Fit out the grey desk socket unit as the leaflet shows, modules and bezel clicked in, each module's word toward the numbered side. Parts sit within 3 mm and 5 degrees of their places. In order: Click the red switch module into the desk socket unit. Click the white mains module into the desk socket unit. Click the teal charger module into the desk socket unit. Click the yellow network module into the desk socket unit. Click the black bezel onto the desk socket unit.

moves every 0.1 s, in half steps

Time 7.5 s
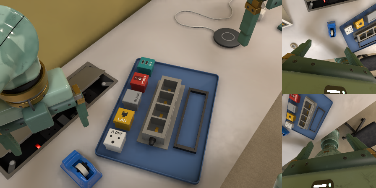C552 R557584354500600500589500546110e626533375 L455602308499600500589501546110e444555237

hold
R501500499 B500500494
B500500480
L503498500 B500500463
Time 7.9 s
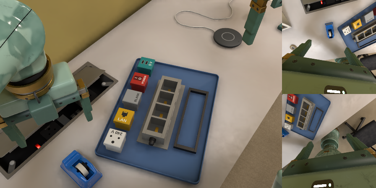C552 R561584355501600500591499542110e629533373 L457603313499600500591500542110e443555241

B500500450
B500500442
B500500442
B500500450
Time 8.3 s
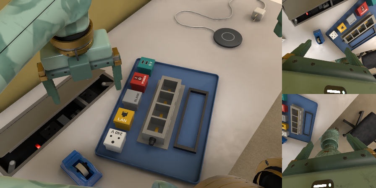C552 R579584358500600500597500526110e648533365 L470602334499600500596501526110e443555265

B500500463
B500500481
R498498499
hold
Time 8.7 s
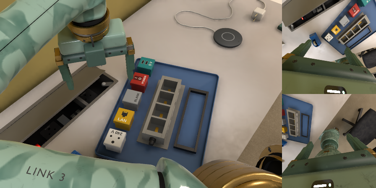C552 R584584358500600500598500521110e656533360 L473602340499600500598501521110e444554275

hold
hold
L506508510500504500460
L510522524500508500460
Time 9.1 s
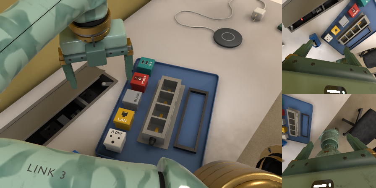C552 R584584358500600500598500521110e656533360 L474604341499600500598501519086e444554276

L520542543500516500460
L528556561501522498488
L534564571501526498500
L535568574501526498500
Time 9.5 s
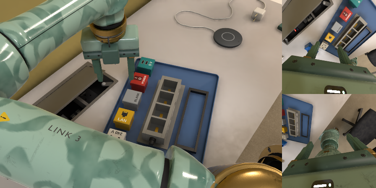C552 R584584358501600500598499521110e656533360 L480617355499600499600501503059e447555289

L535570574503528499500
L535568574503528499500
L534568576503526499500
L533568573503526499500
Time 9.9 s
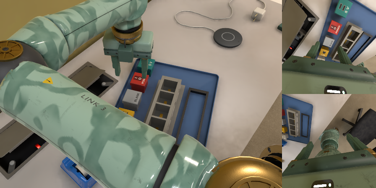C552 R584584358501600500598499521110e656533360 L487632371499600499598500482059e454562307

L530562562504522497500
L523554549504518497500
L513544530503512499500
L507534513
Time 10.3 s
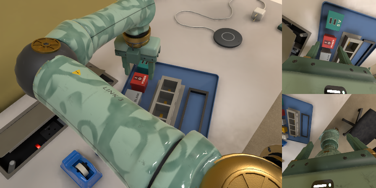C552 R584584358501600500598500521110e656533360 L491643380500600499596499471059e462570317

L503518504
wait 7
L501498498
hold
hold
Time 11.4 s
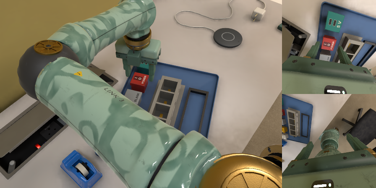C552 R584584358500600500598500521110e656533360 L491645381500600500596500471059e462571318

L500508500500502500500
L497516501
L497520501502502501500
L500518500
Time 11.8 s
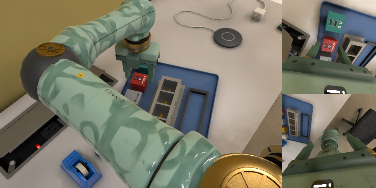C552 R584584358500600500598500521110e656533360 L491647381500600500595500470059e463573318

L501510498
hold
hold
L501498498500500500475
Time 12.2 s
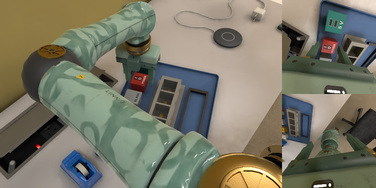C552 R584584358500600500598500521110e656533360 L491649381500600500595500469059e463574318

hold
hold
hold
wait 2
L498486499
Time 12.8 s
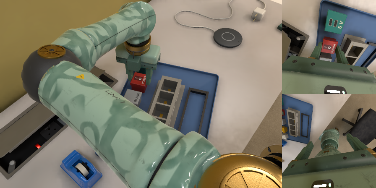C552 R584584358500600500598500521110e656533360 L491649381500600500595500469044e463574318

L498470499e496478498
L498446499
L501430494
L511438467
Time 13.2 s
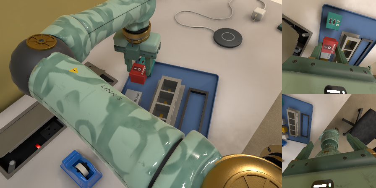C552 R584584358500600500598500521110e656533360 L491639380500600501595500469044e461567317

L518460439
L521480420
L523492412
L525498409
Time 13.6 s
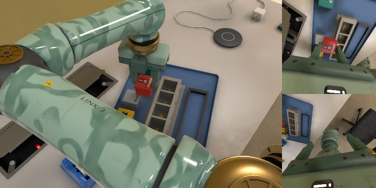C552 R584584358500600500598500521110e656533360 L495633365500600501595501469044e454563307

L525500409496498500500
L523500417
L522502427
L516506445
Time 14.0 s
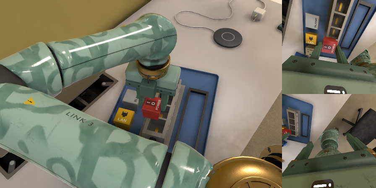C552 R584584358500600500598500521110e656533360 L501634345500600500595500470044e450563298

L510512462
L505518478
L503520490
L501512498
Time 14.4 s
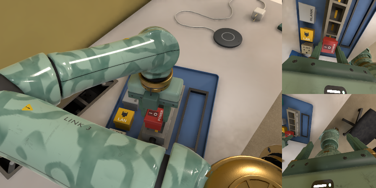C552 R584584358500600500598500521110e656533360 L502638341500600499595500470044e449565297

L500502500
hold
L501500498
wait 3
L504504500502502501500
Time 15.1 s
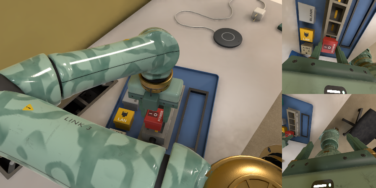C552 R584584358500600500598500521110e656533360 L502638342500600499595500470044e449565297

L508510502
L506516501
L503520499
L500522500
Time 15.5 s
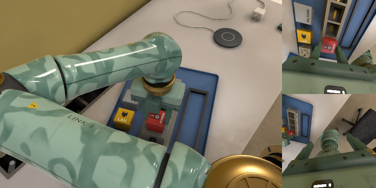C552 R584584358500600500598500521110e656533360 L503641342500600500595500469044e449567298

L500524500e503506506
L499524502500500500500
L499526502
L499528502
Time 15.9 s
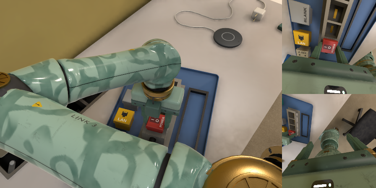C552 R584584358500600500598500521110e656533360 L503646342500600500595500469044e450568299

L499528502
L499518502
L499516502
L499506502
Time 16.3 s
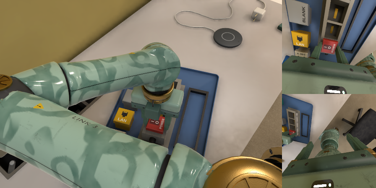C552 R584584358500600500598500521110e656533360 L503647342500600500595500469044e450569299

L499498502
L500496500
hold
hold
hold
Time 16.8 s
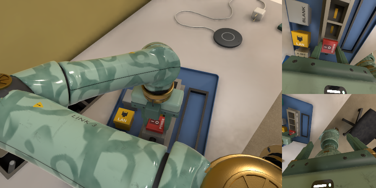C552 R584584358500600500598500521110e656533360 L503647342500600499595500469044e450569300

L499498502500500500511
hold
hold
L501494498
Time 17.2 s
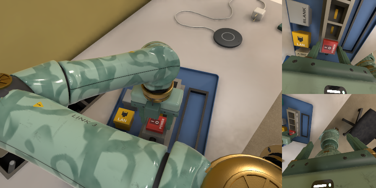C552 R584584358500600500598500521110e656533360 L503647342500600499595500469055e450569300

L501482498
L496472498500494500503
L482472492500468500500
L464476487500440500500
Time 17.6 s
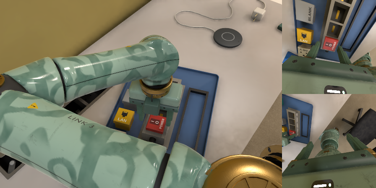C552 R584584358500600500598500521110e656533360 L501642341500600500598500479058e449567297

L452486483499426502500
L451494482499420502500
L451498482499418502500
L451500482499418502500
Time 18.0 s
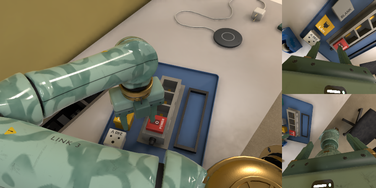C552 R584584358500600500598500521110e656533360 L490640338500600500592500539058e445566286

L451500482500418500500
L451500482500420500500
L451504482499420502500
L456508485499428502500
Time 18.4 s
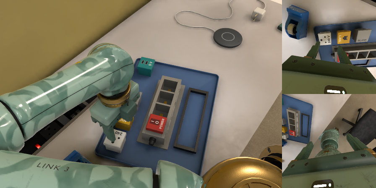C552 R584584358500600500598500521110e656533360 L479641334500600500552500585058e443567275

L471516491500452500500
L487522495500476500500
L497516496
hold
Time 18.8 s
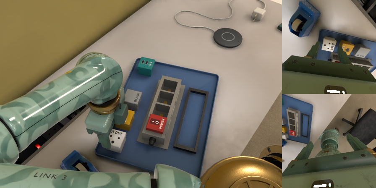C552 R584584358500600500598500521110e656533360 L475645332500600500530500595058e442568272

hold
L500498500
hold
hold
hold
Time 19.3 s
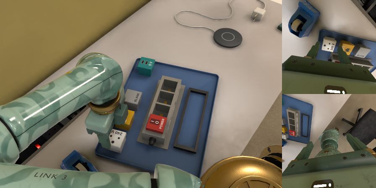C552 R584584358500600500598500521110e656533360 L475645332500600500530500595058e442568272

L506508497
L511518497e500494512
L508524498e501496514
L503522499e501504510
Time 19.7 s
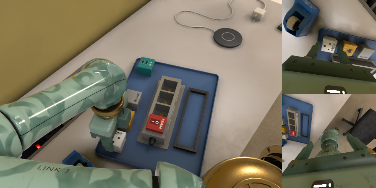C552 R584584358500600500598500521110e656533360 L477649332500600500530500595058e443568274

L501514498
hold
hold
L500498500500500500477
hold
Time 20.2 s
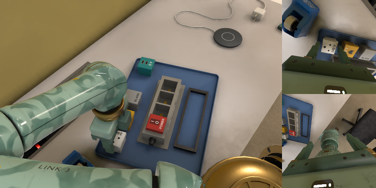C552 R584584358500600500598500521110e656533360 L477650332500600500530500595046e443568275

hold
hold
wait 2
L500486500
L499468502
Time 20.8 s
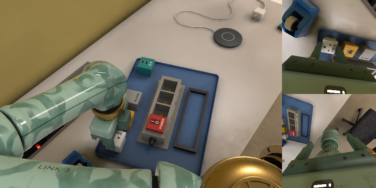C552 R584584358500600500598500521110e656533360 L477649332500600500531500595044e443568274

L502446501
L504432500498506499500
L518440512498530499500
L537458525500554500500
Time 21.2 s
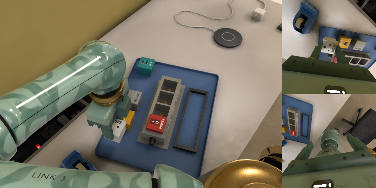C552 R584584358500600500598500521110e656533360 L478636334500600500540500592044e443565273

L549480531500568500500
L551494535500574500500
L551500535501576498500
L550498534501576498500
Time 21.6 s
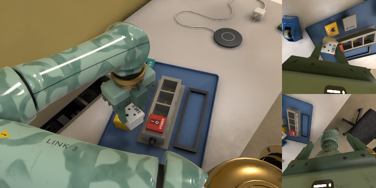C552 R584584358501600500598499521110e656533360 L489634341500600499582500557044e445563287

L551498532503576499500
L551500532503574499500e523496558
L548500533501572498500
L545500529501568498500
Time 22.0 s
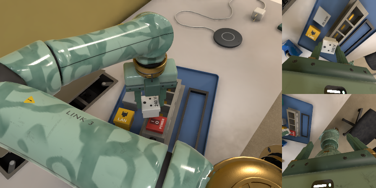C552 R584584358501600500598499521110e656533360 L500634349500600499600500503044e450563300

L537506525501556498500
L527510517503540499500
L516516509503524499500
L505518503
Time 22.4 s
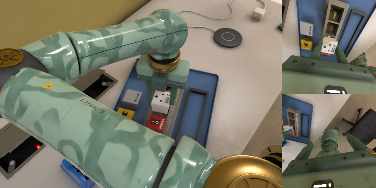C552 R584584358501600500598500521110e656533360 L506636353500600500596500471044e454565307

L500512500
hold
hold
L501498498
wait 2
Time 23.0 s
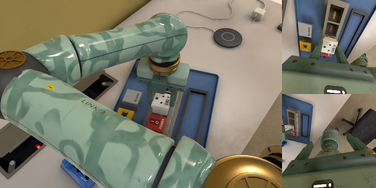C552 R584584358500600500598500521110e656533360 L506638353500600500596500470044e454566307

L499506497500502500500
L499514497
L499520497
L500520500
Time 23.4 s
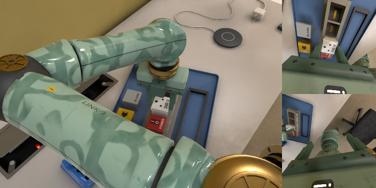C552 R584584358500600500598500521110e656533360 L506642353500600500595500470044e454568307

L500520500
L500520500
L500524500
L500526500
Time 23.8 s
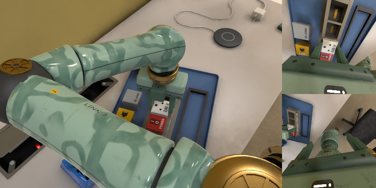C552 R584584358500600500598500521110e656533360 L506645353500600500595500469044e454570307

L500526500
L500528500
L500518500
L498514499
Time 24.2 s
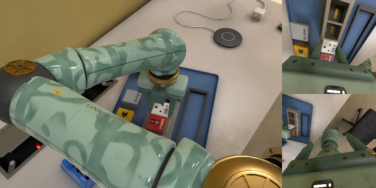C552 R584584358500600500598500521110e656533360 L506647353499600500595501469044e455571308

L498506499
L498496499
L500494500
L500494500
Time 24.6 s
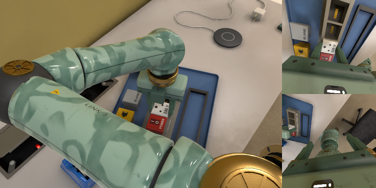C552 R584584358500600500598500521110e656533360 L506647353500600500595500469044e454571308

hold
hold
L500496500500500500511
L500498500
L500496500
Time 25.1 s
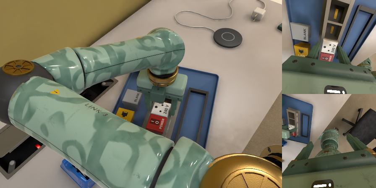C552 R584584358500600500598500521110e656533360 L506647353500600500595500469055e454571308

L501494498
L499488497
L499480502500500500504
L496472523
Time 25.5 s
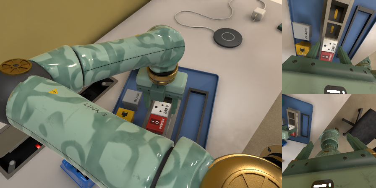C552 R584584358500600500598500521110e656533360 L506644353500600500595500469059e454570307

L490468547
L485480569
L481494585
L480500591
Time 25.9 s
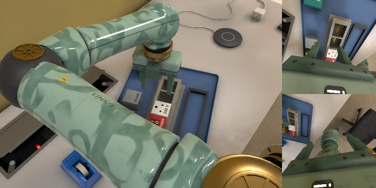C552 R584584358501600500598499521110e656533360 L503640368500600499595499469059e459568314

L479502591
L480502591
L479502589
L482506579
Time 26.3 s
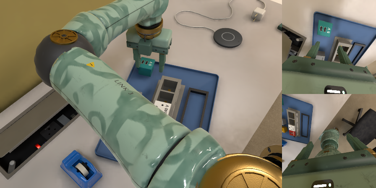C552 R584584358501600500598499521110e656533360 L498640388500600499595499469059e469571324

L486512563
L490518538
L497522514
L498516504
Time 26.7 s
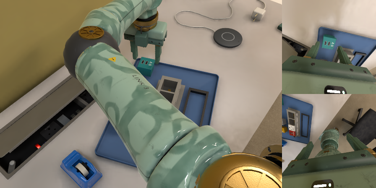C552 R584584358501600500598500521110e656533360 L496644397500600499595500469059e476575330

hold
hold
hold
hold
L499508497
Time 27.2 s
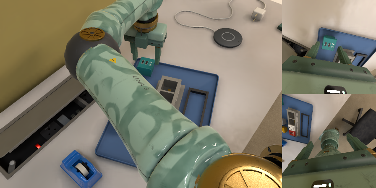C552 R584584358500600500598500521110e656533360 L496645397500600500595500469059e476575330

L499518497501500498500
L500520500
L500516500
L501510498
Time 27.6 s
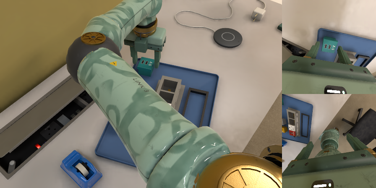C552 R584584358500600500598500521110e656533360 L496649397500600500595500469059e476578330

hold
hold
L500498500502500501476
hold
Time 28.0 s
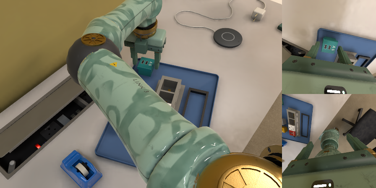C552 R584584358500600500598500521110e656533360 L496649397500600500595500469059e476578329

hold
hold
hold
hold
L500484500498500499500
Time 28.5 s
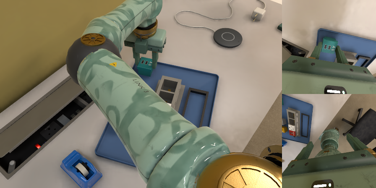C552 R584584358500600500598500521110e656533360 L496649397500600501595500469044e476578329

L502464501e501474503
L504440497
L505426487
L516440459
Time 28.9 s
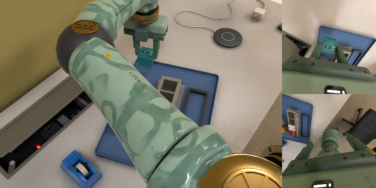C552 R584584358500600500598500521110e656533360 L497636395500600501595500470044e474571329

L527466430
L534486414497500501500
L538496407
L537498411
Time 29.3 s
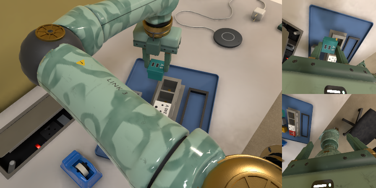C552 R584584358500600500598500521110e656533360 L504633377500600500595500470044e464566320

L534500418498498499500
L527504435
L518510455
L511518476
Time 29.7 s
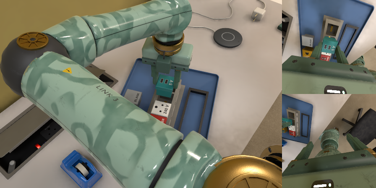C552 R584584358500600500598500521110e656533360 L509635365500600500596500471044e460565315

L505522491
L502514496
hold
hold
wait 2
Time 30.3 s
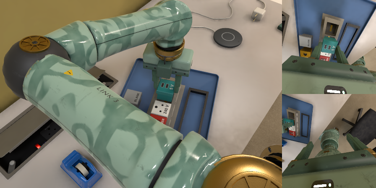C552 R584584358500600500598500521110e656533360 L510638364500600500596499470044e460567315

L498506499
L498514499500502500500
L499520497
L499520497
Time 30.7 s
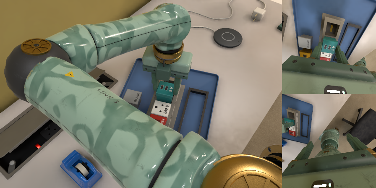C552 R584584358500600500598500521110e656533360 L509641364501600499595499470044e460568315

L500522500
L499526502
L497522501
L499524502
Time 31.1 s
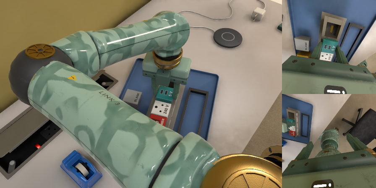C552 R584584358500600500598500521110e656533360 L509645364501600499595499470044e460571315

L499526502
L497528501
L497518501
L497514501
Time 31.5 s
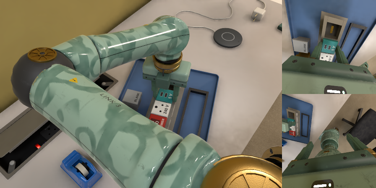C552 R584584358500600500598500521110e656533360 L509647364501600500595499469044e460572315

L499506502
L499496502
L499494502
hold
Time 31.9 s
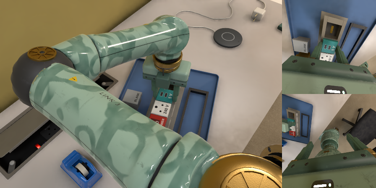C552 R584584358500600500598500521110e656533360 L509647364501600499595499469044e460572315

L499494502
hold
L499494502502500501511
L499496502
L500498500
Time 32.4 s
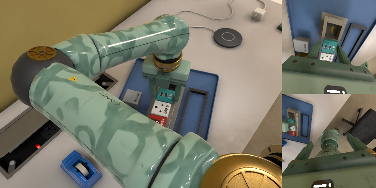C552 R584584358500600500598500521110e656533360 L509647364500600500595500469055e460572315

hold
L501494498
L500482500
L496472498500506500503
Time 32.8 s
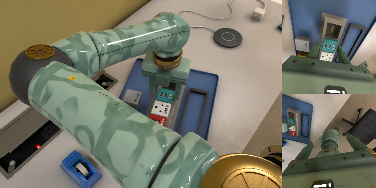C552 R584584358500600500598500521110e656533360 L509644364500600500595500469055e460571315

L482472488500530500500e485482482
L461474479500558500500
L451484473502574501500
L449494472502580501500
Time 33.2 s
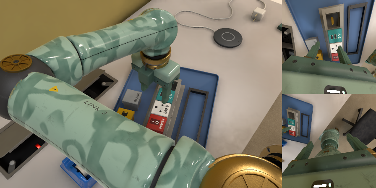C552 R584584358500600500598500521110e656533360 L501640359500600500572500430058e455569308

L447500471502582501500
L447500471502582501500
L447500471500582500500
L446500473502582501500
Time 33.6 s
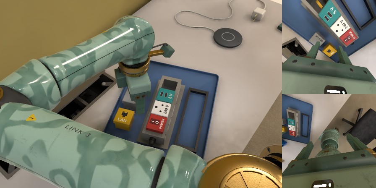C552 R584584358500600500598500521110e656533360 L489640353500600500516500401058e449572297

L449504472502580501500
L454508475502572501500
L470516484500550500500
L486522492500524500500
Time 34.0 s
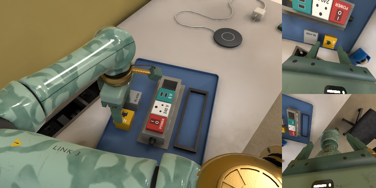C552 R584584358500600500598500521110e656533360 L481643349500600500472500404058e446574288

L495516497
hold
hold
hold
hold
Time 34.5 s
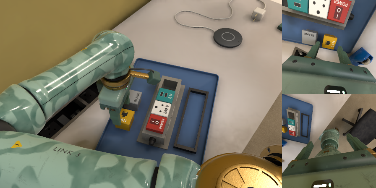C552 R584584358500600500598500521110e656533360 L480644349500600500471500404058e445575287

L505508498500502500500
L511518497e502498508
L508524498e504502509
L501522498
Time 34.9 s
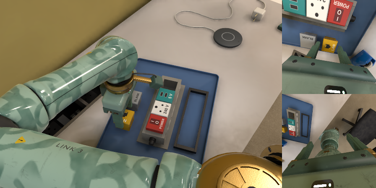C552 R584584358500600500598500521110e656533360 L482648348500600500470500405058e446575288

L499514497
hold
hold
L500498500500500500477
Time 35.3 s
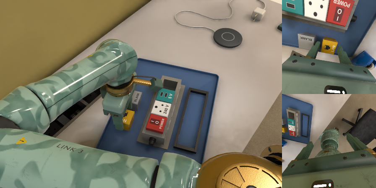C552 R584584358500600500598500521110e656533360 L482650348500600500470500405058e446576288

hold
hold
hold
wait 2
L501486498
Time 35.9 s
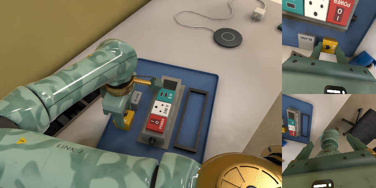C552 R584584358500600500598500521110e656533360 L481649348500600500470500405044e446576288

L501468498
L500444500
L504428505497494501500
L523438517497470501500
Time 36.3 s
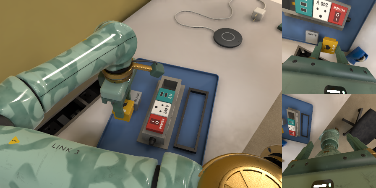C552 R584584358501600500598500521110e656533360 L482637349500600500475500403044e446572288

L539460533497444501500
L549482543498430499500
L555494546500424500500
L556498544499422502500
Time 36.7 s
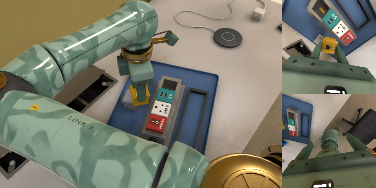C552 R584584358501600500598499521110e656533360 L493634359499600499528500404044e450569300

L554498543500424500500
L556500544500422500500
L556500544500422500500e541480559
L552500542500426500500
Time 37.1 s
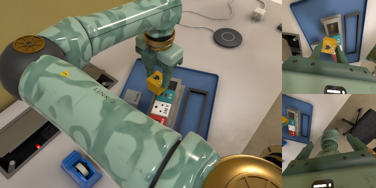C552 R584584358501600500598499521110e656533360 L505634369499600499577500436044e459565314

L547500539500434500500
L538504530500446500500
L527508522500460500500
L515514510501478498500
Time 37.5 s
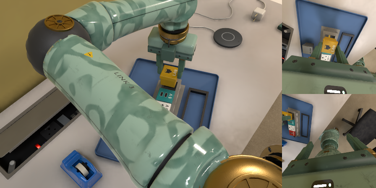C552 R584584358501600500598500521110e656533360 L513635375500600499595500468044e467564322

L505520503
L500514500
hold
hold
hold
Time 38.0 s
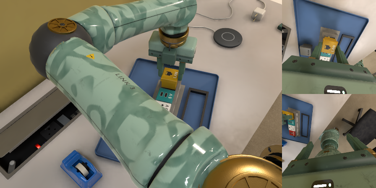C552 R584584358500600500598500521110e656533360 L513638375500600500595500469044e467565323

hold
L499502497504500502500
L499508497505500503500
L499516497
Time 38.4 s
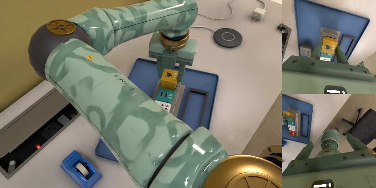C552 R584584358500600500598500521110e656533360 L513639375499600502595502469044e467566322

L501520498502498501500
L500522500
L501522498
L500522500
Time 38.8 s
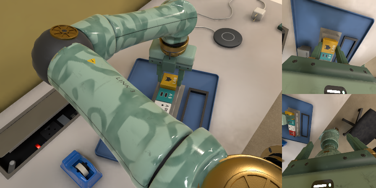C552 R584584358500600500598500521110e656533360 L513644375498600503595502470044e467568323

L500526500
L500524500
L498528499
L498520499
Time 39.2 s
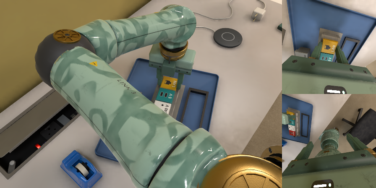C552 R584584358500600500598500521110e656533360 L513647375498600503595502470044e467571323

L498512499
L498504499
L498494499
L500492500
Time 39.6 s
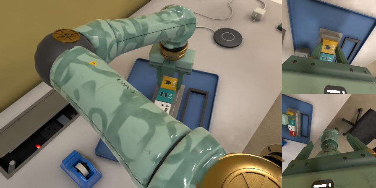C552 R584584358500600500598500521110e656533360 L513647375499600502595502470044e467570323

hold
hold
hold
L501494498502500501511
L501496498
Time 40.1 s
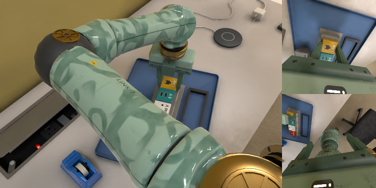C552 R584584358500600500598500521110e656533360 L513647375498600503595502470046e467570323

L500494500
L498494499
L499488497
L503482495498500499510
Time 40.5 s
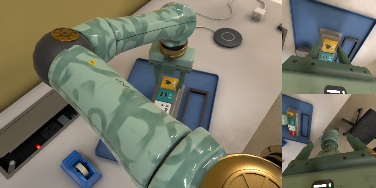C552 R584584358500600500598500521110e656533360 L512646375498600503595503470055e467569323

L515474476
L529470455
L541480434497502501500
L548494421496502500500
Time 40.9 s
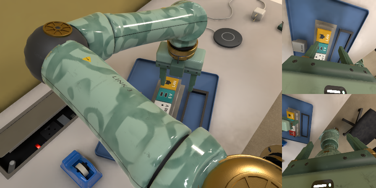C552 R584584358500600500598500521110e656533360 L518640366499600502595502470065e466565321

L547504423
L541514434496500498500
L529532456
L514548478
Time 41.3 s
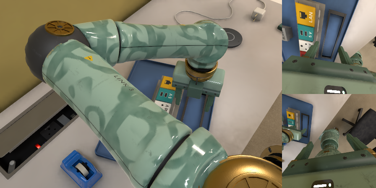C552 R584584358500600500598500521110e656533360 L526642353499600501595501469065e466566322

L504544493
L501530498
L501516498
hold
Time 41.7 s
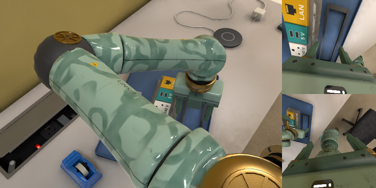C552 R584584358500600500598500521110e656533360 L527651352500600500595500469065e467571323

hold
hold
hold
L503510504500498500500
L503522506
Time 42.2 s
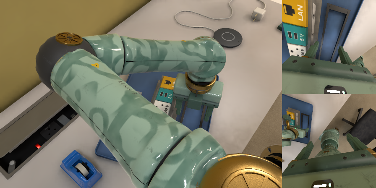C552 R584584358500600500598500521110e656533360 L528652352500600500595500470065e467572323

L503526504
L502522501
L501514498
hold
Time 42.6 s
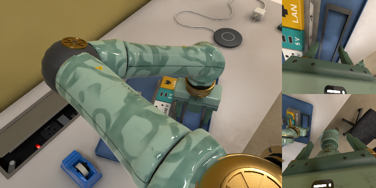C552 R584584358500600500598500521110e656533360 L528656353499600501595501470065e468575324

L501504498498500499484
hold
L501504498
hold
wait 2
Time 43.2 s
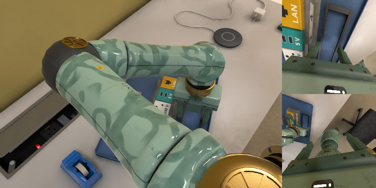C552 R584584358500600500598500521110e656533360 L528656353499600500595501470058e468575324

L501488498499500497500
L501470498
L501446498
L496432498
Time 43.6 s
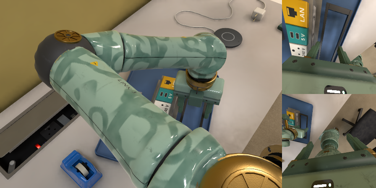C552 R584584358500600500598500521110e656533360 L528648353501600500595500470058e467571323

L474438506500500500500
L451452514
L433474518
L426492519500500500500
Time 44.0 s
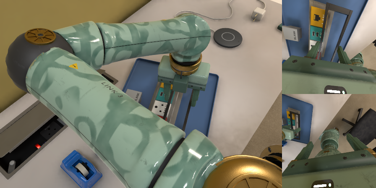C552 R584584358500600500598500521110e656533360 L516640356501600500595499470058e461565317

L436502517
L454506513
L475512509
L489514503
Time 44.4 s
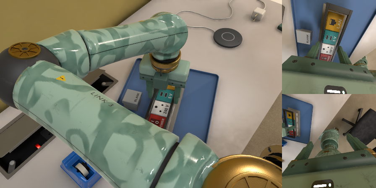C552 R584584358500600500598500521110e656533360 L508642358501600499595499470058e457566311

L496510500
hold
hold
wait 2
L505504498
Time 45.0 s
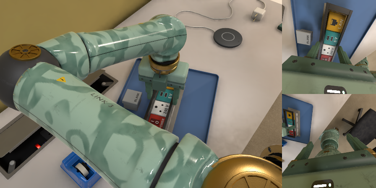C552 R584584358500600500598500521110e656533360 L507643359501600500595499470058e457567311

L507510499
L504516500
L501518498
L501518498
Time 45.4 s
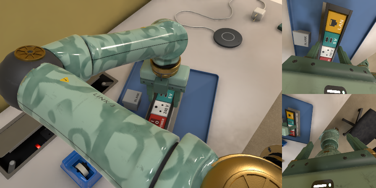C552 R584584358500600500598500521110e656533360 L508646359501600500595499470058e458569312

L501516498
L501520498
L501526498
hold
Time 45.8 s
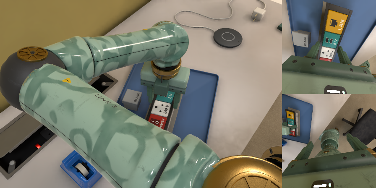C552 R584584358500600500598500521110e656533360 L508647359499600500595501470058e458569313

L501522498
L501508498
L501494498
L501492498
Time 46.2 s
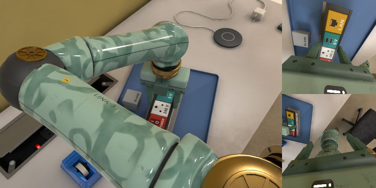C552 R584584358501600500598500521110e656533360 L508647359500600500595501470058e458569312

hold
hold
hold
L503494499499500497514
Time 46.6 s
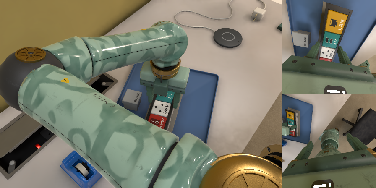C552 R584584358500600500598500521110e656533360 L508647359500600500595500470058e458569312

hold
hold
L499496497
L499488497
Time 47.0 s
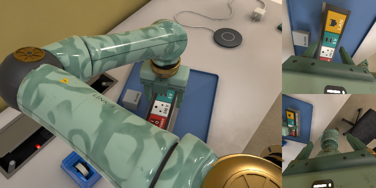C552 R584584358500600500598500521110e656533360 L508645359501600500595499470072e457569312

L499476497500500500538
L502456496
L508440490
L519438474499500502500e498456495
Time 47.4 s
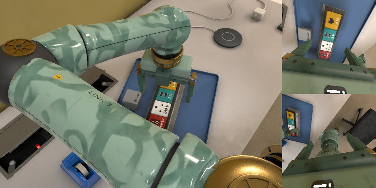C552 R584584358500600500598500521110e656533360 L509635357501600500596499470110e456564311

L530444457e502458496
L535454449e499464493
L535464449
L528476461
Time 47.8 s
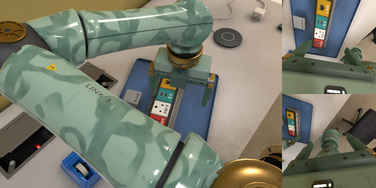C552 R584584358500600500598500521110e656533360 L517626347501600501596499471110e457556309

L518486476
L508494489
hold
hold
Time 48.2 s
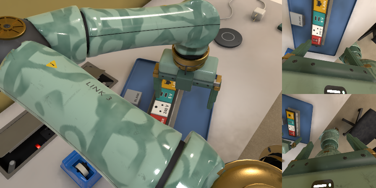C552 R584584358500600500598500521110e656533360 L518625345501600500596499471110e457554309

hold
hold
hold
hold
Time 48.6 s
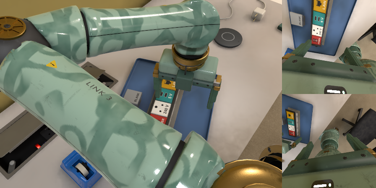C552 R584584358500600500598500521110e656533360 L518625345501600500596499471110e457554309

hold
hold
hold
hold
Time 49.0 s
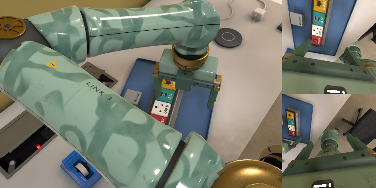C552 R584584358500600500598500521110e656533360 L518625345501600500596499471110e457554309

done
